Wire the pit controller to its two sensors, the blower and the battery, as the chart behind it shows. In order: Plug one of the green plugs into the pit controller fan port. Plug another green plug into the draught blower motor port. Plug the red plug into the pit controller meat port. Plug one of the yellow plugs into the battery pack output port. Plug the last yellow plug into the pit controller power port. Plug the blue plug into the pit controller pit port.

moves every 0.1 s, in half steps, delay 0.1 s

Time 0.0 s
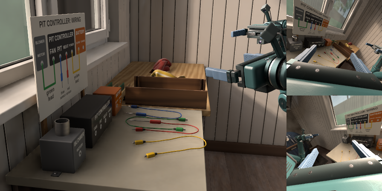C516 R593526526421506439439504579110e656595551 L553534430451507587585481549110e607599367

hold
B505498504
B517494515
B532489529
B543486539
B548484543
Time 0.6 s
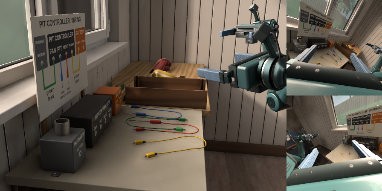C516 R580526526425506435435504576110e644595554 L546534427446507584582481554110e604599368

B546484541
B537487534
B523492521
hold
hold
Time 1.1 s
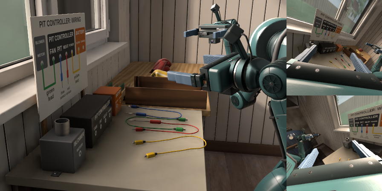C516 R551526524433507426426504567110e609595560 L529534422436507577575481564110e594599370

R500516496506486498492 B500500500
R492538492512470494474
R484562488518454491500
R488578486524440489469
R488590486528430487500e479462539
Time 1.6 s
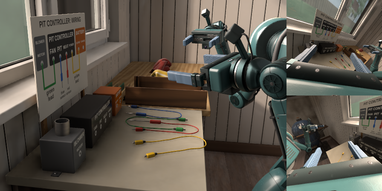C516 R549536522456518412411502545082e607594561 L530534422436507577575481564110e594599370

R484594490530428487468e490432568
R486590492528432487500e487408582
R488584494526436487479e458416557
R484584498526436497500e425448518
R480590499526432509494
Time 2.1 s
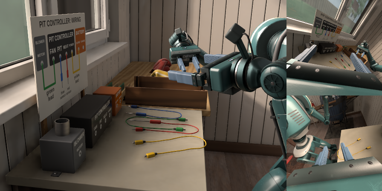C516 R545561520521544412402510482039e600576576 L530534422436507577575481564110e594599370

R480588499521434517500e420476486
R480578497517438523500e436452500
R480576501515442524500e444442504
R478576501513444522500e448450496
R478574503513446522500e446460486
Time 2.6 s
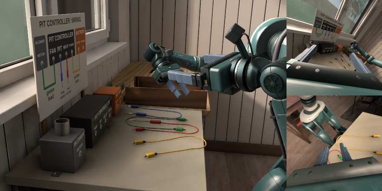C516 R540583520555564446428502430036e580566575 L530534422436507577575481564110e594599370

R480564503511450520497e453472481
R484552503509454518500e463482481
R488542504509458516500e471488483
R490536504507464516500e478490487
R494536500504474512500e486492492
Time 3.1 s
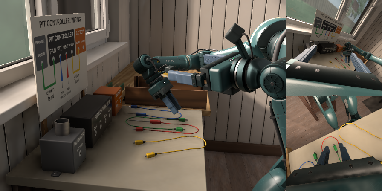C516 R535598521559578479465502406033e568559570 L530534422436507577575481564110e594599370

R496538498500484508500e492494496
R500534498498490504500e498496500
R502524500498492504500e498496500
R502516500500494504500e500494502
R502512500e498492502
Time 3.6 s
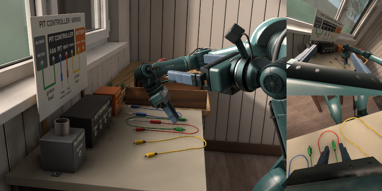C516 R535607521557581487479500402033e566557569 L530534422436507577575481564110e594599370

R502506500500498500500e498492502
R500502500e498492502
hold
R500500500
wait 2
R512508504500502500488
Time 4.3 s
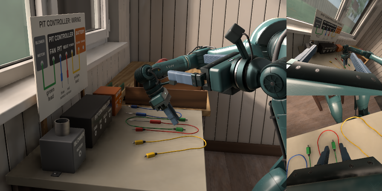C516 R535608521557582488480500402033e565555569 L530534422436507577575481564110e593599370

R520516507
R516522504500502502500
R508526502
R504526500
R504524498
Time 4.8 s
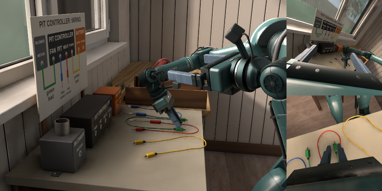C516 R538612522556582487479500402021e568556571 L530534422436507577575481564110e594599370

R502514500
hold
hold
R500500500500500500479
hold
hold
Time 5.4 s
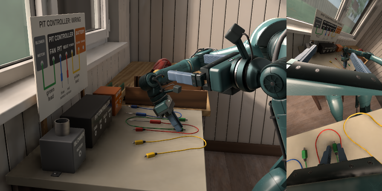C516 R538616522556582488479500402021e568557571 L530534422436507577575481564110e594599370

hold
hold
hold
R492484494500512500500
R482464485500524500500
R471442479502536500500
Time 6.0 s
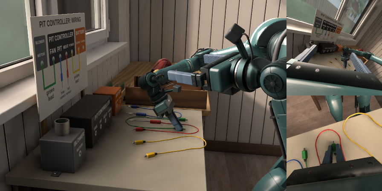C516 R538614521555582486475500403012e568557571 L530534422436507577575481564110e594599370

R461432473500546500500
R457442473500554498500
R455458473500562498500
R447468472500570500500
R439474470500578502500
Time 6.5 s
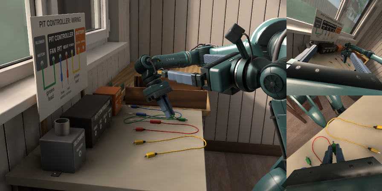C516 R527600514544582463435501424012e568553572 L530534422436507577575481564110e594599370

R433474468500582500500
R429476468500586500500
R427480470500586502500
R429486468500586502500e508488508
R431494466500588500500
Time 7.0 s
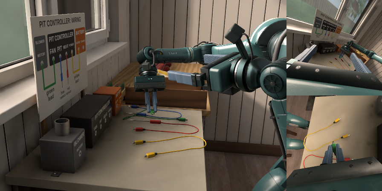C516 R509593506505582443400500492012e571551575 L530534422436507577575481564110e594599370

R435502468500586500500
R437512466500586502500
R439518466500586502500
R443522464500586502500
R447526464502584502500
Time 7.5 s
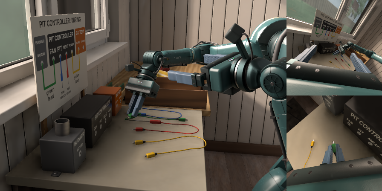C516 R491594497462582457426501567012e567552572 L530534422436507577575481564110e594599370

R453526469502578502500
R461524475502570502500
R469522483502560500500
R474522489502552500500
R476526495502540502500
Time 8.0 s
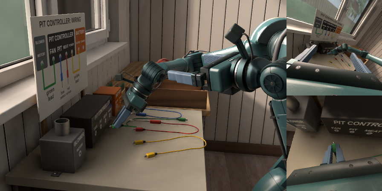C516 R479600489443582491486501599012e554559555 L530534422436507577575481564110e594599370

R478530501500528502500
R480526503500520500500
R482518503500516500500
R482508503500510500500
R484502503
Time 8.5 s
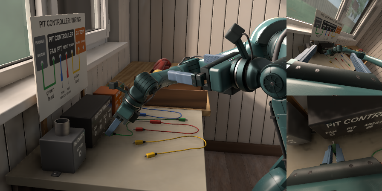C516 R473607489442581507513501599012e550563545 L530534422436507577575481564110e594599370

R490498502
R496498500500500500500
hold
R500500500
hold
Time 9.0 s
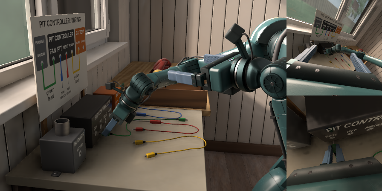C516 R470607490443581508515500599012e549563544 L530534422436507577575481564110e594599370

hold
R498500500
R494502500
R490502500
R488500502
R490500502
R490500502
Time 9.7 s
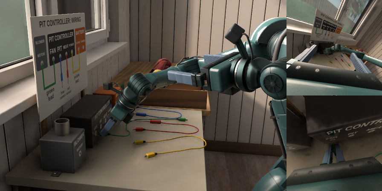C516 R468607490443582508515500599012e549562543 L530534422436507577575481564110e594599370

R490500502
R490498502
R488502502
R486502504
R486502504
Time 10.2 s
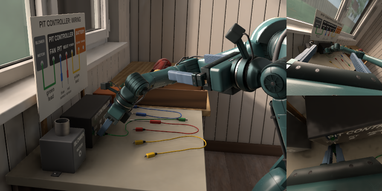C516 R466607490443582508515500599012e548562541 L530534422436507577575481564110e594599370

R482502503
R484502503
hold
hold
R496502502
R502502500
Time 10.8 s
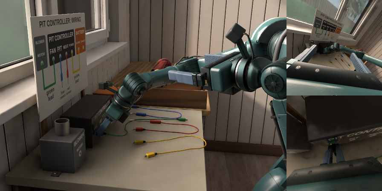C516 R465607491443582508515500599012e548562540 L530534422436507577575481564110e594599370

R504502500
hold
hold
R502502500500502498514
hold
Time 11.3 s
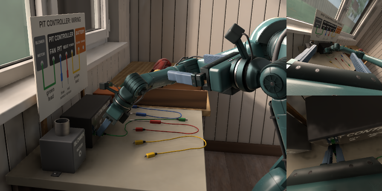C516 R465607491442581508515501599012e548562541 L530534422436507577575481564110e594599370

R502500500500500500500
hold
R506492500500496500500
R514478496500492500500
R524470499500488500500
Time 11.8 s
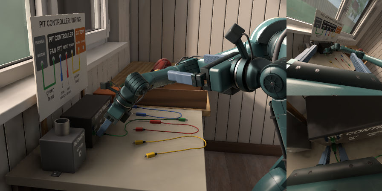C516 R466606491442581507513500599026e548562542 L530534422436507577575481564110e594599370

R532472507500482500500
R534482515500472500503
R533494519500458498500
R541500525500442498506
R555500538500428500500e561472592
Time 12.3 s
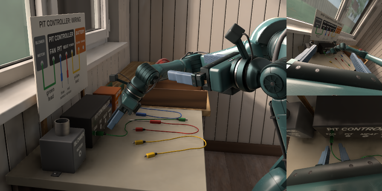C516 R475601494443582491485500599032e554559554 L530534422436507577575481564110e594599370

R565502546500422500503
R567502546498422498500
R567502546498424498503
R567500548498424500500
R569500548498422500500
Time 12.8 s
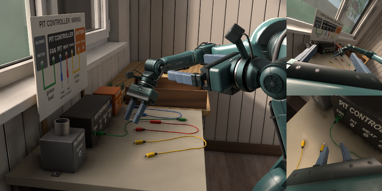C516 R493601506463582456424500565038e571552575 L530534422436507577575481564110e594599370

R572502552500420500500
R576502556500418498500
R576502560500416498500
R578502562500414498503
R578502564500416498500
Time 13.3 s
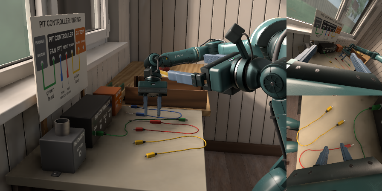C516 R513601521503582443400499494038e580549581 L530534422436507577575481564110e594599370

R578502566500418498500
R574502566500420498500
R566502562500426498500
R554502552500436498500
R543502543502444498500
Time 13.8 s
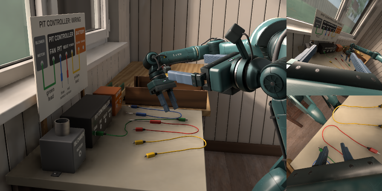C516 R533602538540582459430499429041e582548582 L530534422436507577575481564110e594599370

R533504533502448498500
R525508525500452500500
R523514521500460500500
R521520519500470498500
R516522510500478498500
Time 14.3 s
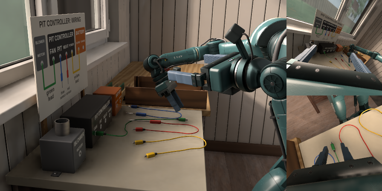C516 R541604546554582480466500406041e581548582 L530534422436507577575481564110e594599370

R510520504500484500500
R506514502502488500500
R502510502502492500500
R500506500500496500500
hold
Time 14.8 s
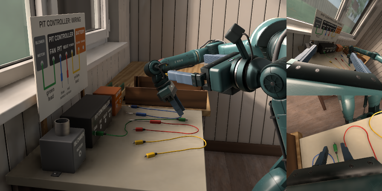C516 R543608547556582488479500402041e581550581 L530534422436507577575481564110e594599370

hold
R500502500500500500488
R500510500
R502520500500502500490e498496500
R502524500e500498500
R502522500
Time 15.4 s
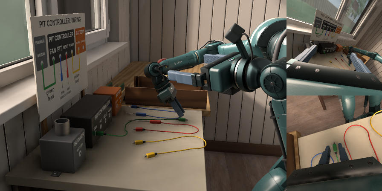C516 R543611547556582488479500402026e580550581 L530534422436507577575481564110e594599370

R504522500
R502518500
R502510500
hold
R500500500
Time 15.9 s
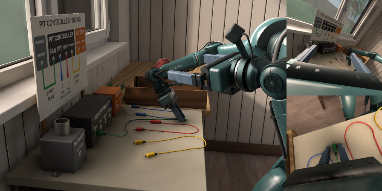C516 R544616547556582487478500402026e580551581 L530534422436507577575481564110e594599370

R500500500500500500474
hold
hold
hold
hold
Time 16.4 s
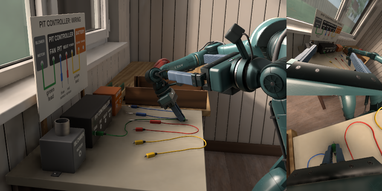C516 R544616547556582487478500402012e580551581 L530534422436507577575481564110e594599370

hold
R494484492500512500500
R489464482500524500500
R479444469500536500500
R469432461500546500500
R459440461500552500500
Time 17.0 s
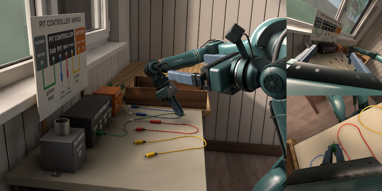C516 R540607542552582476458500409012e581549581 L530534422436507577575481564110e594599370

R451456462500556500500
R437466462500558500500
R425470460500562500500
R413468455500568500500
R405464453500574500500
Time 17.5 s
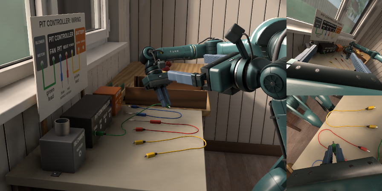C516 R523595531532582452416501446012e578548580 L530534422436507577575481564110e594599370

R404464449500574500500
R406468445500572502500
R410476437500572502500e474492485
R416486429500572502500e475496483
R428498420502572502500
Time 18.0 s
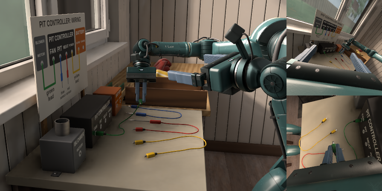C516 R498587516494582443401501512012e571547576 L530534422436507577575481564110e594599370

R441508412502572500500
R455516407500566502500
R465524405500558502500
R469526405500554502500
R469524405500554502500
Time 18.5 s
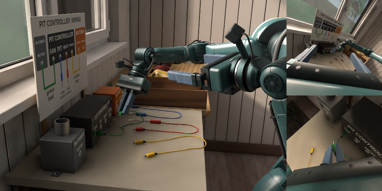C516 R484590491462582457426501567012e561549567 L530534422436507577575481564110e594599370

R471526405502552502500
R473528407502552502500
R473526409502552502500
R475524413500550500500
R478522423500544500500
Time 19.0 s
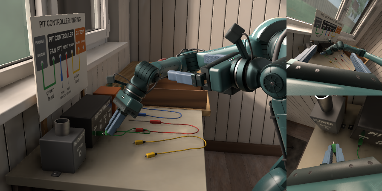C516 R476597466446582480466501594012e546555543 L530534422436507577575481564110e594599370

R482520435502538502500
R484520451502534502500
R485520470502532500500
R484526486500530500500
R482528497500526502500
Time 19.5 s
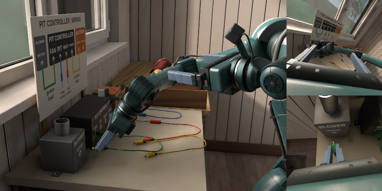C516 R470603452442582500500501600012e541558518 L530534422436507577575481564110e594599370

R480524503500520500500
R480516503500514500500
R482506503500508500500
R486500504
R490498504500502500500
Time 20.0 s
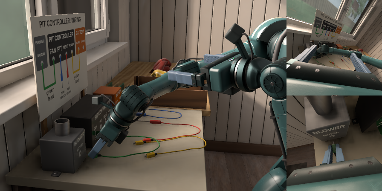C516 R465607453443582508515501599012e541559509 L530534422436507577575481564110e594599370

R496500500
hold
hold
R500500500
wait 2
R498500500
R494500500
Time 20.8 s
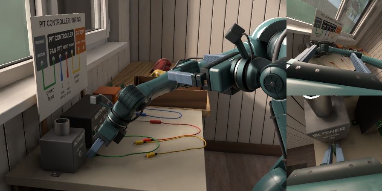C516 R464607453443582508515501599012e541558508 L530534422436507577575481564110e594599370

R490500500
R490500502
R490500502
R490500502
R490500502
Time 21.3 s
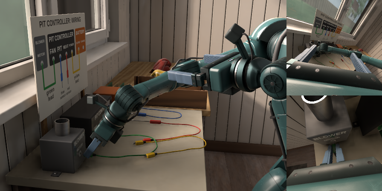C516 R462607453443582508515501599012e541558506 L530534422436507577575481564110e594599370

R492502502
R490502502
R488502502
R486502502
R484502501
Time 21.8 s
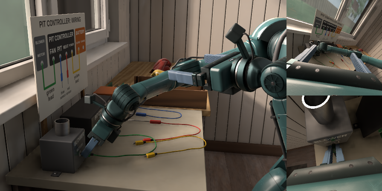C516 R460607453443582509515500599012e541557505 L530533422436507577575481564110e594599370

R484502503
hold
R490502502
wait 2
R496502500
R502502500
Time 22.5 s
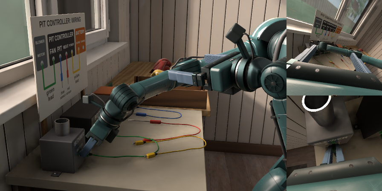C516 R459607453444582509515500599012e541556504 L530534422436507577575481564110e594599370

R504502500
hold
R504502500500500500500
hold
hold
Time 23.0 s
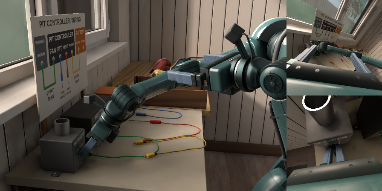C516 R459607453442581508515501599012e541557505 L529534422436507577575481564110e594599370

R500500500500500500500
hold
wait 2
R500500500500500500515
R500500500500500500514
hold
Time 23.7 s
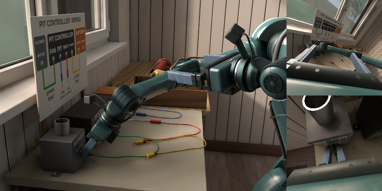C516 R459607453442581508515501599021e541557505 L530534422436507577575481564110e594599370

hold
R502498500
R510488498500500498500
R522474499 L500500500500500500496
R532468509 L498510510496502500500
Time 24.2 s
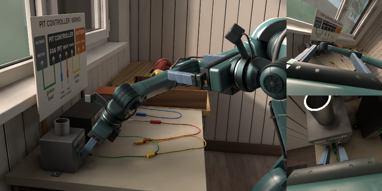C516 R461605453442581508515501599026e541557506 L530534422436507577575481564110e594599370

R537474529500496500503 L495526524492504498491
R542484551500492502500 L491544544488508496500
R550492568500490502504 L488560560482512493490
R554496580500488502500 L488572568478512493500
R557496588502488500500 L486576572476514493490
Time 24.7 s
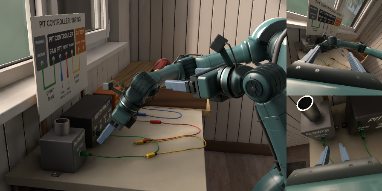C516 R473600465440580504509501600030e542557525 L527545433442518580578485560088e594600371

R559496590502488500500 L486578572476514493500e485502524
R559496590500488502504 L486578572476514493491e483502527
R559496590500486502500 L488578572476514493500e479500527
R559496590500486502500 L486578572476514493490
R559496588500488502500 L486576570476514493500
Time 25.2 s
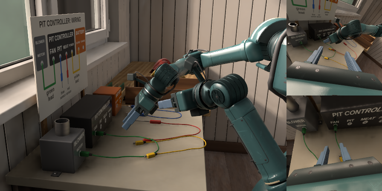C516 R489598489438579497496501600034e554557555 L523566453455539580585493552066e590600378

R557496588500488502504 L486576570476514493490
R555496584500488502500 L486576570476514493500
R550496578500488502500 L486574570478514493493
R542496563502490502500 L488568562480512493500e475492543
R536498553502492500500 L490560554480510495495e479490543
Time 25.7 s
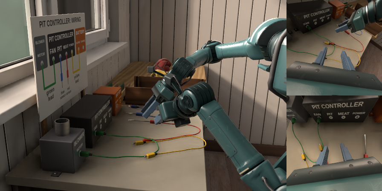C516 R504597512437577490485500599038e577550579 L519587472468559574591498541045e582598387

R529498543500494500500 L493550544480510495500
R521498533500496500500 L495542532478512493500
R515498522500496500500 L495540524480512493500
R510500514 L495540522486510496500
R506500510 L498536516488506496500
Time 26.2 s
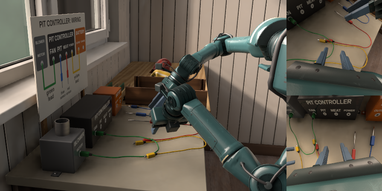C516 R510596521437577487480500598038e590543586 L517601482479573565595500531040e575594396

R504500506 L500526510490506498500
L500518504492504498500
L500514504494502498500
hold
L500504502498502500500
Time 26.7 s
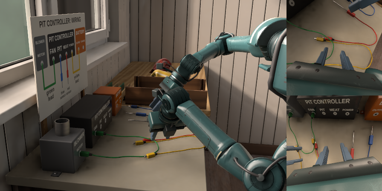C516 R511596522437577487480500598038e592542587 L517607485483579559596500527040e572592399

L500502500
hold
hold
L498510500502512500487
L494520502502524500480
L494524502500522502500
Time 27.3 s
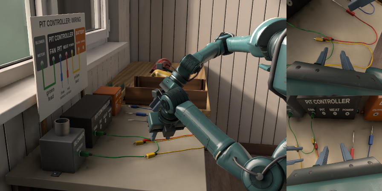C516 R511596522437577487480500598038e592542587 L517608485486579560597500523040e571591399

L496524504500516502500
L498524504500510500500
L500522504
L502514502
hold
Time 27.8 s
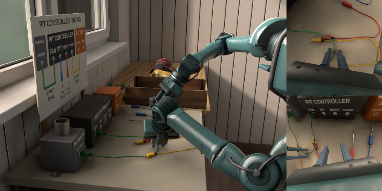C516 R511596522437577487480500598038e592542587 L516614486494579561600501510020e570590400

hold
L500502500500500500480
hold
hold
hold
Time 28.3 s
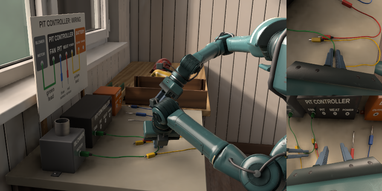C516 R511596522437577487480500598038e592542587 L516615486493579562600501510004e570590400

hold
hold
L494486500
L490470496e492494506
L482448487
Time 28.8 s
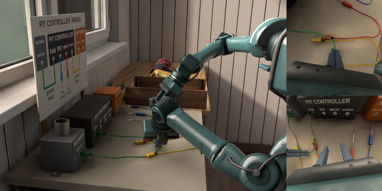C516 R511596522437577487480500598038e592542587 L515613486493579561600501510002e570590400

R500500498 L475440475500498500500
R498504486500498500500 L463452459500494500500
R497512470500496498500 L456472445500490500500
R494520452500496498500 L454486437500490500500
R492524436500496496500e445530474 L454490435500490498500
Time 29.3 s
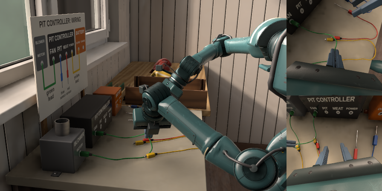C516 R510598518438577486478500598038e589544586 L506601475490579561599501515002e565585396

R494526434500494496500 L454490435500490498500
R492522440500494496500 L454490437500490500500
R496524450 L456490439500490500500
R495522458 L460490443500492500500e493486484
R495520466 L467492455500494500500
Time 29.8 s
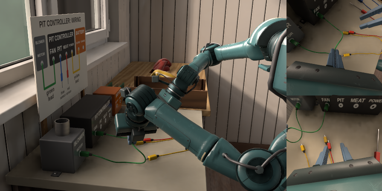C516 R509605502441579484475501597038e576553578 L494598458485578560597500524002e563581388

R495516474 L479498469498496500500
R497512484 L488498486
R498508488 L496498496
R500506492
hold
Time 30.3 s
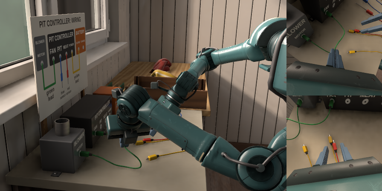C516 R508608496441579484475501597038e571557573 L490597452484579559597500526002e561579386

hold
hold
R494510500500494500482
R488520498500488500500
R490524500
R494522500500496500500
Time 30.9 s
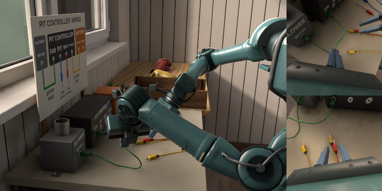C516 R506610495442579481470501595030e571558573 L490597452484579559597500526002e561579386

R498514498
hold
hold
R500498500500500500491
hold
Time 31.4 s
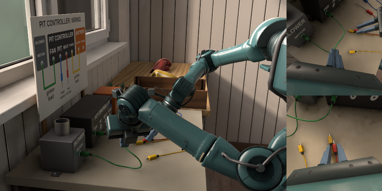C516 R506614495442579480469501595020e571559572 L490597452484579559597500526002e561579386

hold
hold
R500500502
R496500512
R493500520
R491500524
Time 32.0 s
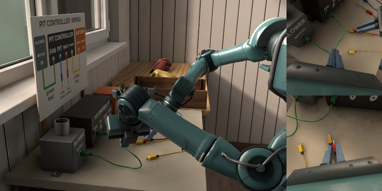C516 R505613496442579480468501595013e571558573 L490597452484579559597500526002e561579386

R491500520500500500513
R496500514
hold
hold
hold
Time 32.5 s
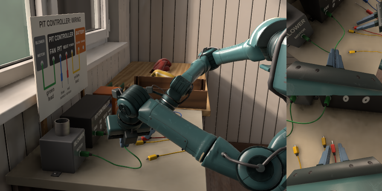C516 R504613501442579480469500595026e574557575 L490597452484579559597500526002e561579386

hold
R502508496
R502514492500498500474
R502512494
hold
hold
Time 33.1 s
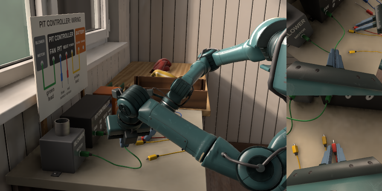C516 R504615500442579480468500595013e573558574 L490597452484579559597500526002e561579386

hold
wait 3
R492486506500504500500
R482472513500510500500
R471466521500512500500
R463468527500514500500e488482498
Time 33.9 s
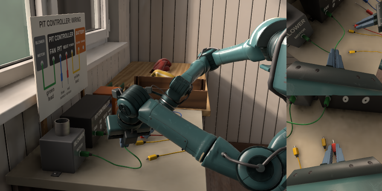C516 R502613501441579482471501596012e573557574 L490597452484579559597500526002e561579386

R461478529500522500500
R461490531500528500500
R455496535500528500500
R449498538500528500500
R451498536502526502500
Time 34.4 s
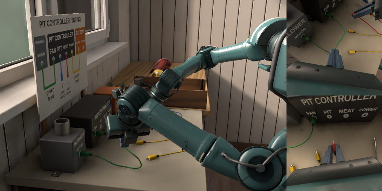C516 R492608509439579494492501600012e569555572 L490597452484579559597500526002e561579386

R457496533502522502500
R465496527500518500500
R471498519500516500500
R476500513500510500500
R478500511500506500500
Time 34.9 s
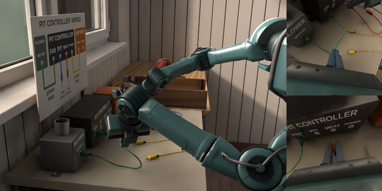C516 R480607518439579507512500599012e565556568 L490597452484579559597500526002e561579386

R482500507
R486500504
R492500500
R496500500
hold
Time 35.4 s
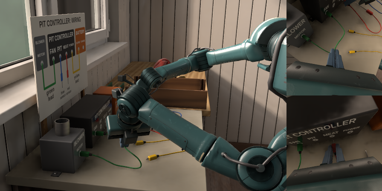C516 R476607519439579509515500599012e563557567 L490597452484579559597500526002e561579386

hold
hold
R498498500
R494498502
R490500502
R488500502
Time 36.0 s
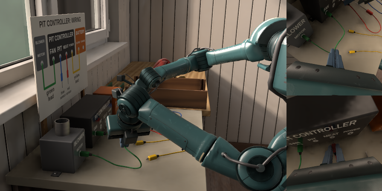C516 R475607520439579509515500599012e563557566 L490597452484579559597500526002e561579386

R488500502
R490500502
R490500502
R490500502
R488500502
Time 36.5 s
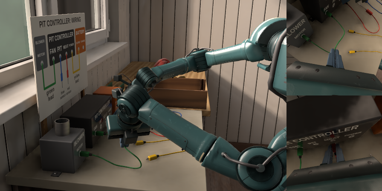C516 R472607520439579509515500599012e561557565 L490597452484579559597500526002e561579386

R488500502
R486500502
R486500502
R484500503
R480500503
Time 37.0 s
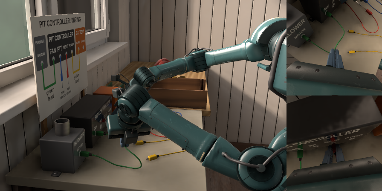C516 R470607520440580509515500599012e560557564 L490597452484579559597500526002e561579386

R484500503
hold
hold
R494500502e498494502
R500500500
R502500500
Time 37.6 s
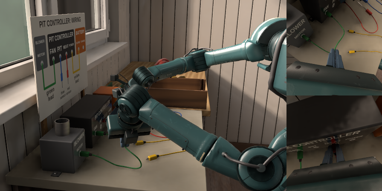C516 R470607520440580509515500599012e560556563 L490597452484579559597500526002e561579386

L500500500
hold
hold
R502498500500500500514
hold
hold
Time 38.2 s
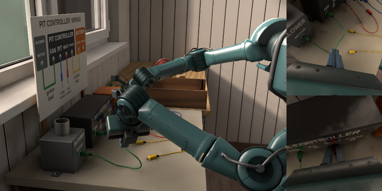C516 R470607520439579509515500599017e560556564 L490598452484579559597500526002e561579386

hold
R506492498
R516478497500496500500
R526472489500490500500
R539474477500486500503
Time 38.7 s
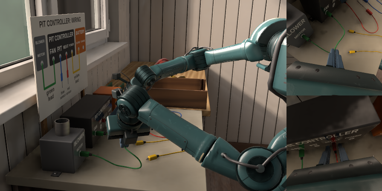C516 R472604520439579508514500599026e561555565 L490598452484579559597500526002e561579386

R551484462500484500506
R562494446500482500500
R568502436500480500504
R570504432500480500500
R566504436500480500503
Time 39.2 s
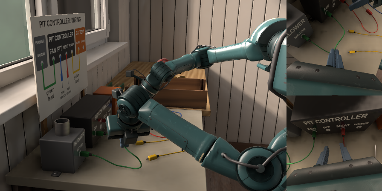C516 R486601508438579498497500600036e565555569 L490598452484579559597500526002e561579386

R558504444500480500500e502504500
R545508455500480500500e502500502
R533514463498480500500
R521520475500482500500
R510524484500486500500
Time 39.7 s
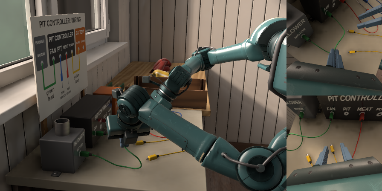C516 R500603494439578486479500598039e566556569 L490598452484579559597500526002e561579386

R502524490500490500500
R498518496500494500500
R498510498500496500500
R498506500
R498504500500498498500
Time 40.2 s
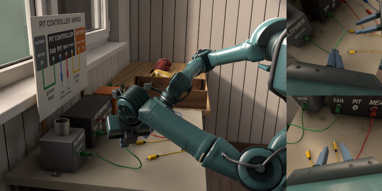C516 R502608491440578481470500595039e566558569 L490598452484579559597500526002e561579386

hold
hold
hold
R496508498498500500490
R492518498500498500487
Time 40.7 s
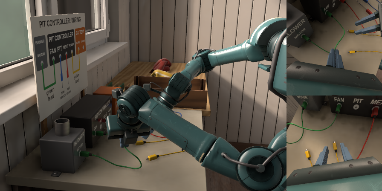C516 R501608491441579481469500595039e566558569 L490598452484579559597500526002e561579386

R492524498
R494524496500498502500
R496520498
R496518500
R496510500
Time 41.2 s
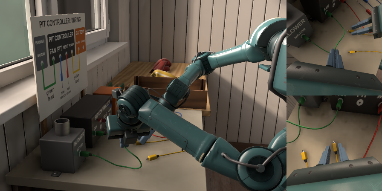C516 R500614490441578480468500595026e566561567 L490598452484579559597500526002e561579386

hold
R500500500
R500500500500500500474
hold
hold
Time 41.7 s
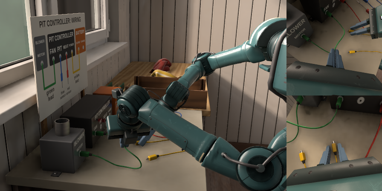C516 R499615490441578480468500595019e566561567 L490598452484579559597500526002e561579386

hold
hold
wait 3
R498484508500502500500
R495464520500506500500
R493442534500510500500
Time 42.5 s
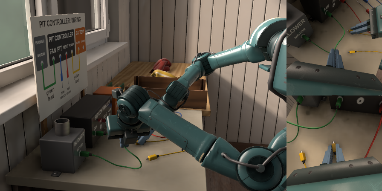C516 R499614491441578480468500595012e566561568 L490598452484579559597500526002e561579386

R493432548500514498500e511460526
R488434568500516500500e523456535
R485448586500516500500e535458539
R485460596500514500500
R485468600500514500500
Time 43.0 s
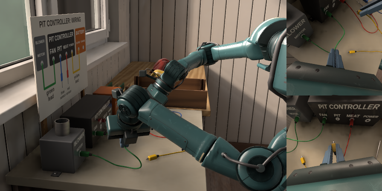C516 R496598507439578488481500598012e572550576 L490598452484579559597500526002e561579386

R485478602500514500500
R483486604500514500500
R483500604502512500500
R485512602502512500500
R485524602500512500500
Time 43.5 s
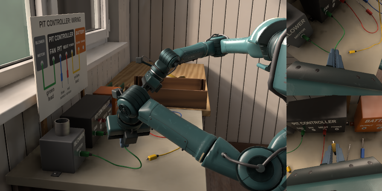C516 R492593535438578496493500600012e584544584 L490598452484579559597500526002e561579386

R485530598500510500500
R485532588500510502500
R488532574500512502500
R485534548500514500500
R481534525500514500500
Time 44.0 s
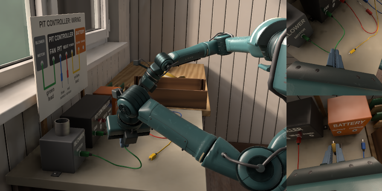C516 R488600560437578502504501600012e591542587 L490598452484579559597500526002e561579386

R478526511502512500500
R480518505502510500500e476510489
R482508501500508500500e480502491
R484500501
R490500502
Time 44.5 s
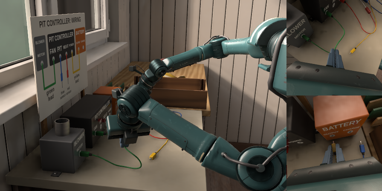C516 R483607564438578509514500599012e585545584 L490597452484579559597500526002e561579386

R494500502
hold
hold
hold
R498500500
R494500500
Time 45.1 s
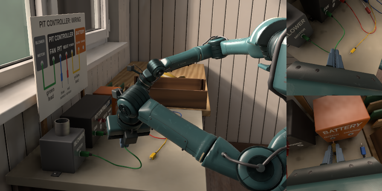C516 R481607564438578509515500599012e584546584 L490598452484579559597500526002e561579386

R490500502
R490500502
R490500502
R490500502
R490500502
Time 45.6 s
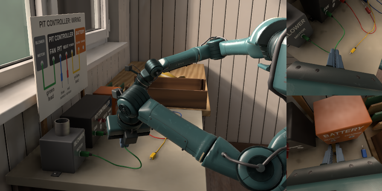C516 R479607565438578509515500599012e582546583 L490598452484579559597500526002e561579386

R490498500
R488498502
R486498502
R484498501
R482498501
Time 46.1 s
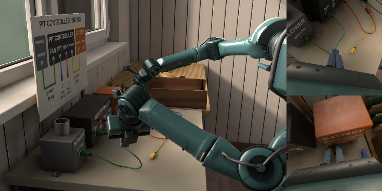C516 R477607565439579509515500599012e581547582 L490597452484579559597500526002e561579386

R484498501
hold
hold
R496498500
R502498500
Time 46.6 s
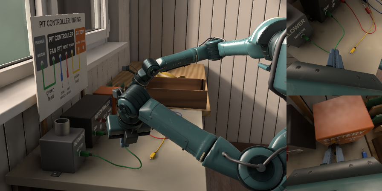C516 R476607565439579509515500599012e580547581 L490597452484579559597500526002e561579386

R502498498
R502498498
hold
hold
R502498498500500500514
hold
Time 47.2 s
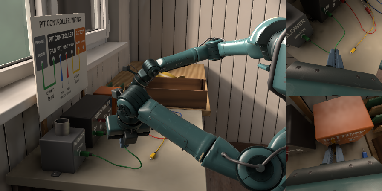C516 R476607565438578509515500599013e580547582 L490598452484579559597500526002e561579386

hold
hold
R506494500500498500500
R516480497500492500500
R522470489500486500500
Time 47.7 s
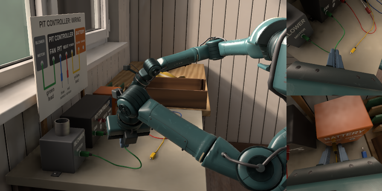C516 R478605564438578508514500599026e581547582 L490598452484579559597500526002e561579386

R525472475500482500500
R525482461500482500500
R522492451500480500500
R522500433500476498503
R527502413500472498500
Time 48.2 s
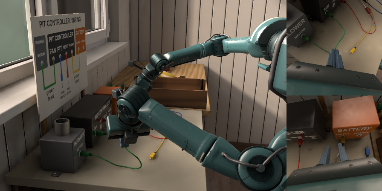C516 R484600555437578498496500600026e586544585 L490598452484579559597500526002e561579386

R531502401500468500504
R533502397500466500500
R531502395498466500500
R531502395498468500500e478508489
R535502395500466498504e472504487
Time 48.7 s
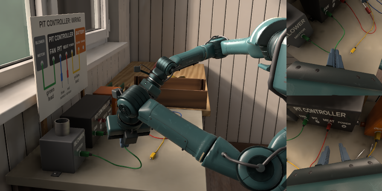C516 R492601527441578479466500594030e584546584 L490598452484579559597500526002e561579386

R535500395500466498500
R535502397500466500500
R535502397500466500500
R535502397500466500503
R535502397500468500500
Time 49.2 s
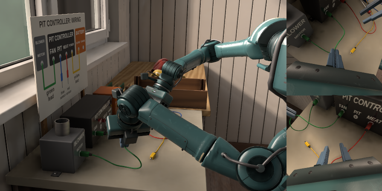C516 R502601498451579462438499578037e576549579 L490598452484579559597500526002e561579386

R533502407500470498500
R528500421500474498500e461508467
R522500437498474500503
R517502453498470500500
R513510464500470500500
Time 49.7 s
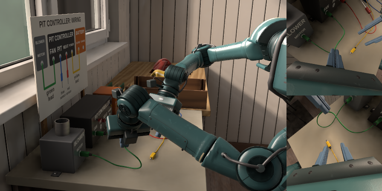C516 R510602476464579450419500559040e565553570 L490598452484579559597500526002e561579386

R509516468500472500500
R507520474500476500500
R504522484500480500500
R502518492500486500500
R502514496500490500500
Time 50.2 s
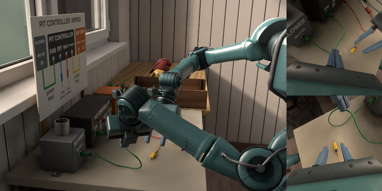C516 R512607469476579443408500538040e561555565 L490598452484579559597500526002e561579386

R502508498
R500504500500496500500
R500502500
hold
hold
R496510496500500500489
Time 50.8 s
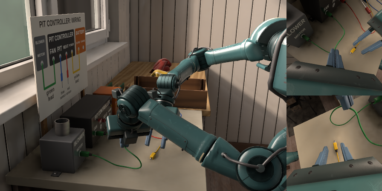C516 R512608469479579442406500534040e561556565 L490598452484579559597500526002e561579386

R494520494500500500486
R494524494
R496524494
R498522496
R498518496
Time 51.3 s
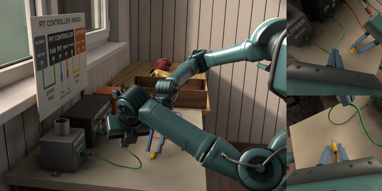C516 R511613467479579442406500534026e560558563 L490598452484579559597500526002e561579386

R498510498
hold
hold
R500500500500500500474
hold
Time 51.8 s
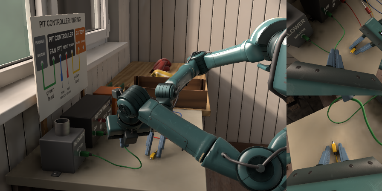C516 R511615467479579442406500534026e560559562 L490598452484579559597500526002e561579386

hold
hold
hold
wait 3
R496484508500508500500
R489464518500518500500
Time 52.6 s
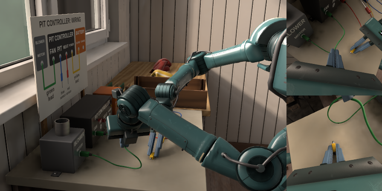C516 R511615467479579442406500534012e560559562 L490598452484579559597500526002e561579386

R481444533500530500500e509470524
R477434547500538498500
R468440567500544500500
R461456583500548500500
R459472595500548500500
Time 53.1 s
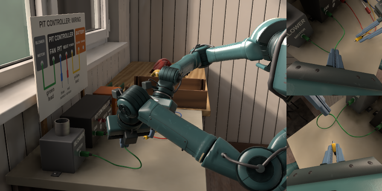C516 R505601478463579451420500560012e564552569 L490598452484579559597500526002e561579386

R459482599500546500500 L502502502
R459490601500546500500 L514506510
R459496601500546500500e527484523 L529512521
R459504601500544500500 L545520531
R461512601502544500500 L559526540500502500500
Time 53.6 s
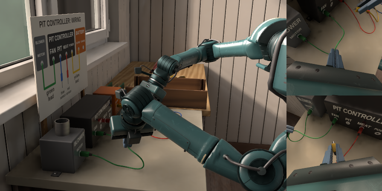C516 R494596505446579471454501589012e573548577 L493599454484579559597500526002e563581386

R465516593502542500500 L565526546500504500500
R467516583500538500500 L563526546e534534511
R472520567500536500500 L553524538502504500500e530530513
R476522549502534500500 L539522529
R479526529502532500500 L525526523
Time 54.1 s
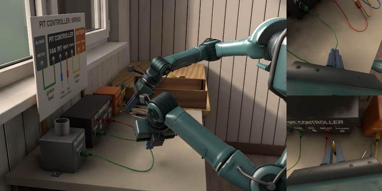C516 R485601529439579494491501600012e576548579 L509606466485579560597500524002e571590388

R480528515500526500500 L517528521
R480522507500518500500 L511528516
R480512503500514500500 L506526512
R484506501 L502516506
R486502502500504502500
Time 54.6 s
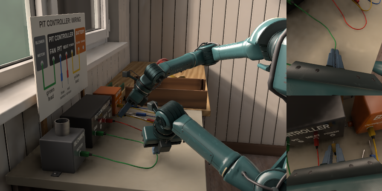C516 R479607534440579508513500599012e571552575 L514613471486579560597500523002e575593390

R490498502 L500500500
L500500500
hold
R500500500
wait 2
R498500500
R494502500
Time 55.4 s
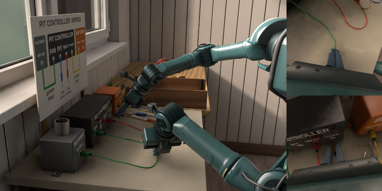C516 R477607534439579509515501599012e570553574 L514614471485578560597500523002e575594390

R490502502
R490500502
R490498502
R490500500
R490500502
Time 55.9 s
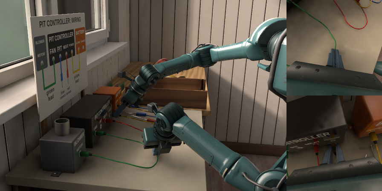C516 R474607535439579509515501599012e569553573 L514614471485578560597500523002e575594390

R490500502
R488500502
R486500502
R484500501
R482500501
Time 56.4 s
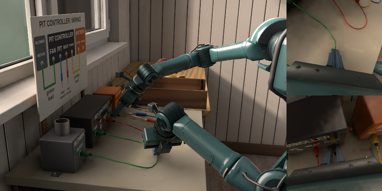C516 R473607535440579509515500599012e568553572 L514614471485578560597500523002e575594390

R484500501
hold
hold
R494500500500500502500
R502500500
hold
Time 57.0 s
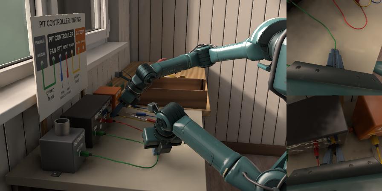C516 R472607535440579509515500599012e567553571 L514614471485578560597500523002e575594390

R502500498
hold
hold
R502500498500500500514 L500500500498500500524
hold
L502500500500500500500
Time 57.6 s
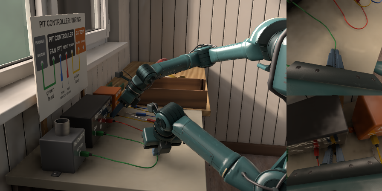C516 R472607535439579509515501599012e567554571 L514614471485579560597500523005e575594390

hold
L500500500
hold
R506492500 L500490498
R516478500502504500500 L500472496
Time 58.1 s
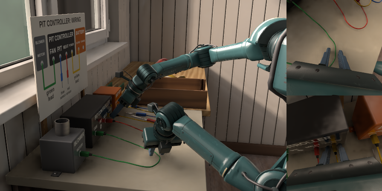C516 R472607535439579509515501599026e567554572 L514614471485579560597500523026e575594390

R524470511504508500503e510480514 L502450488
R529472533504510500500 L507434476
R532480557504512500505 L507436464500494500510
R534492579506512500500 L509454458502486500500e511502474
R533500593506512500503 L512464446504478502519e523510467
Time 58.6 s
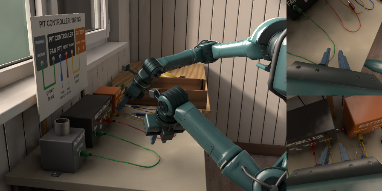C516 R479601542440578516523498597031e572549577 L515600466484579560597500525028e572591386

R533502599504512500500 L514462428504472502500e529510453
R531500599504514500503 L519456415504470502516e534508449
R531500599506514500500 L521454407502470500500
R529500591506512498503 L519454409504470500516
R526500579506512500500 L519456413504470502500
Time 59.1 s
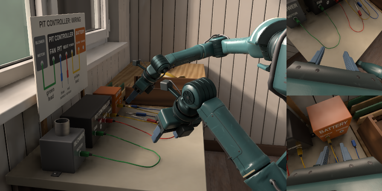C516 R488601568442577527534493594037e586544585 L519589446468576556587501549060e580593373

R522506565506514500500 L516464424502474502508
R514514550506514500500 L512474446502482500500
R507520536506512500500 L505484468500490500500e510500490
R501524520504510500500 L502494488500496500500e504502500
R498520508502508500500
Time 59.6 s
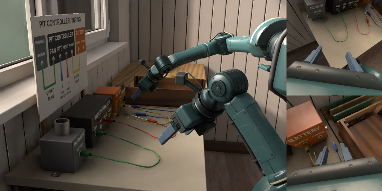C516 R493603585446575538545488588040e592542587 L523580428456574550575500566077e587592363

R498516504502506500500
R498510502
R500506502502502500500
R500502500
hold
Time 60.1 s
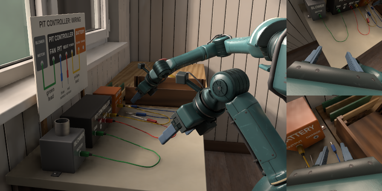C516 R493607586448575542550487586040e590544586 L523580428456574550575500566077e587592363

R500500500
hold
hold
R496510502500494500489
R494520502500490500486
R494526500500490500500
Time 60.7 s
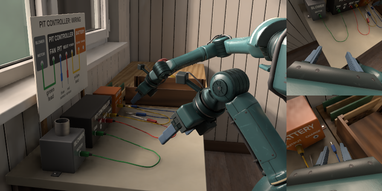C516 R492609587447575541547486587032e589544586 L523580428456574550575500566077e587592363

R494524500500494500500
R496522500
R496518500
R496510500
hold
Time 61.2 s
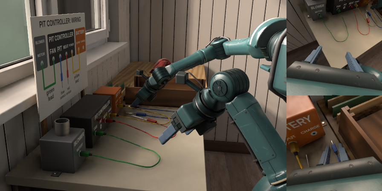C516 R491614587446575539544486589026e588546585 L523580428456574550575500566077e587592363

hold
R500500500500500500474
hold
hold
hold
R500500500
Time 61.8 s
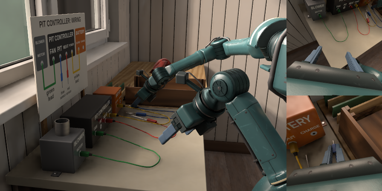C516 R491614587446575539544486589012e588547585 L523580428456574550575500566077e587592363

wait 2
R498484492498498500500
R497466480498496500500
R495444468498494500500
R496434452496492500500
R494440432496490500500
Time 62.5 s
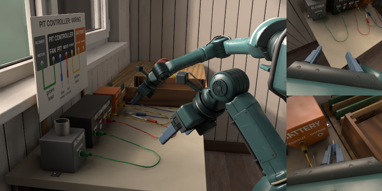C516 R490607582445575536542487590012e589545586 L523580428456574550575500566077e587592363

R497454414496490500500
R497464404496492500500e476500491
R497470402496492500500e468502487
R495476402496492500500e461508481
R493482400496492500500e453512475
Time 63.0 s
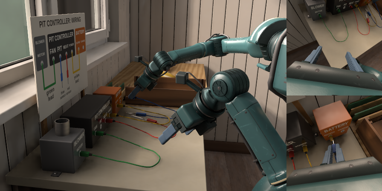C516 R489595559442576528534491594012e584544584 L523580428456574550575500566077e587592363

R491490398496494500500
R489500398496494500500
R485508399498494502500
R483516399498494502500
R481524401496494500500
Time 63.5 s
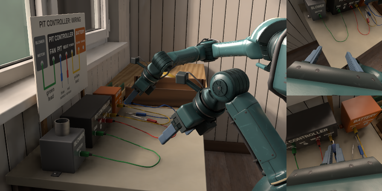C516 R486593531440577522528494596012e570549575 L523580428456574550575500566077e587592363

R479528405496494500500
R481528415498494502500e456520447
R482528427498492502500
R479530453496492500500
R479536479494490500500
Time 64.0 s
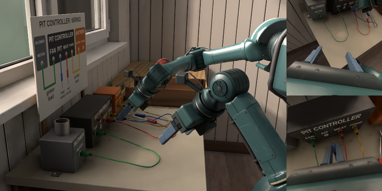C516 R481600507438577517522497597012e557556560 L523580428456574550575500566077e587592363

R478528495494492502500
R478518501496494502500
R480508501498496500500
R484502501
R492498500500498500500
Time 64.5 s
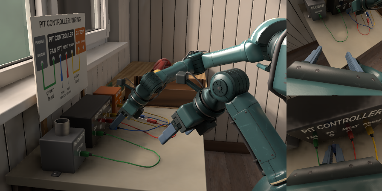C516 R475607504437577510516500599012e556558558 L523580428456574550575500566077e587592363

R496500500
hold
hold
hold
R498500500
R494498502
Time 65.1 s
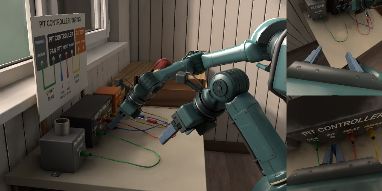C516 R473607504437577509515500599012e555558557 L523580428456574550575500566077e587592363

R490498502
R490500502
R490500502
R490500502
R488500502
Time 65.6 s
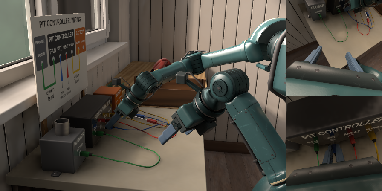C516 R471606505437577509515500599012e555558556 L523580428456574550575500566077e587592363

R488500502
R486500504
R484502503
R486502504
R486502504
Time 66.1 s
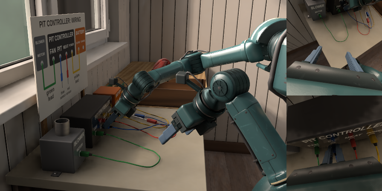C516 R468606505437577509515500599012e554558555 L524580428456574550575500566077e587592363

R484502503
R480502503
R482502503
hold
hold
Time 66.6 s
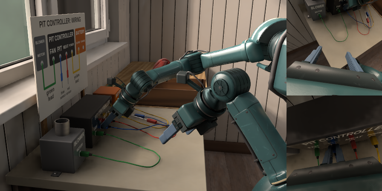C516 R467606505438578509515500599012e553558554 L524579428455574550575500566077e587592363

R494502502
R502502502
R504502500
hold
hold
R502502500500500498514
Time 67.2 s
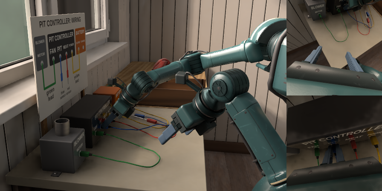C516 R467606505437577509515500599012e554558555 L523580428456574550575500566077e587592363

hold
R502500500
hold
R506492500
R514478498
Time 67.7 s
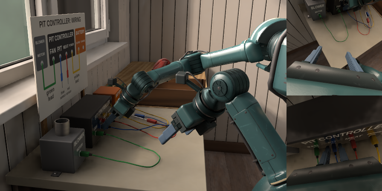C516 R468606505437577509515500599026e554558555 L523580428456574550575500566077e587592363

R528464505500500500508
R543454523
R555452542500500500517e536470557 L500500500
R562454556
R564456564500500500518
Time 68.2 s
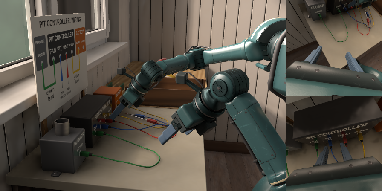C516 R477596510437577509515500599043e559553563 L523580428456574550575500566077e587592363

R564456566
R564458564500500498516
R560460562
R548466552500500500508
R535476537
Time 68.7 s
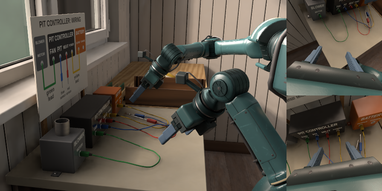C516 R495585527437577509515501599072e577545580 L523580428456574550575500566077e587592363

R521488521
R508494508
hold
hold
hold
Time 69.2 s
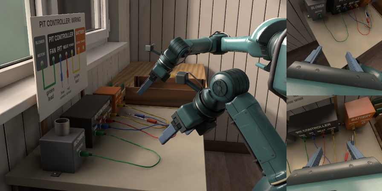C516 R500581532437577509515501599077e584542584 L523580428456574550575500566077e587592363

hold
hold
hold
hold
hold
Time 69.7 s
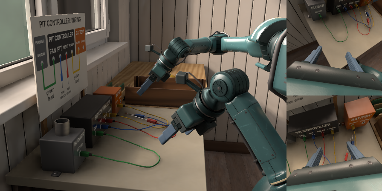C516 R500581532437577509515501599077e584542584 L523580428456574550575500566077e587592363

hold
hold
hold
hold
hold
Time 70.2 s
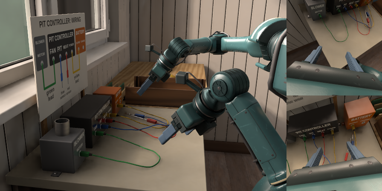C516 R500581532437577509515501599077e584542584 L523580428456574550575500566077e587592363

done
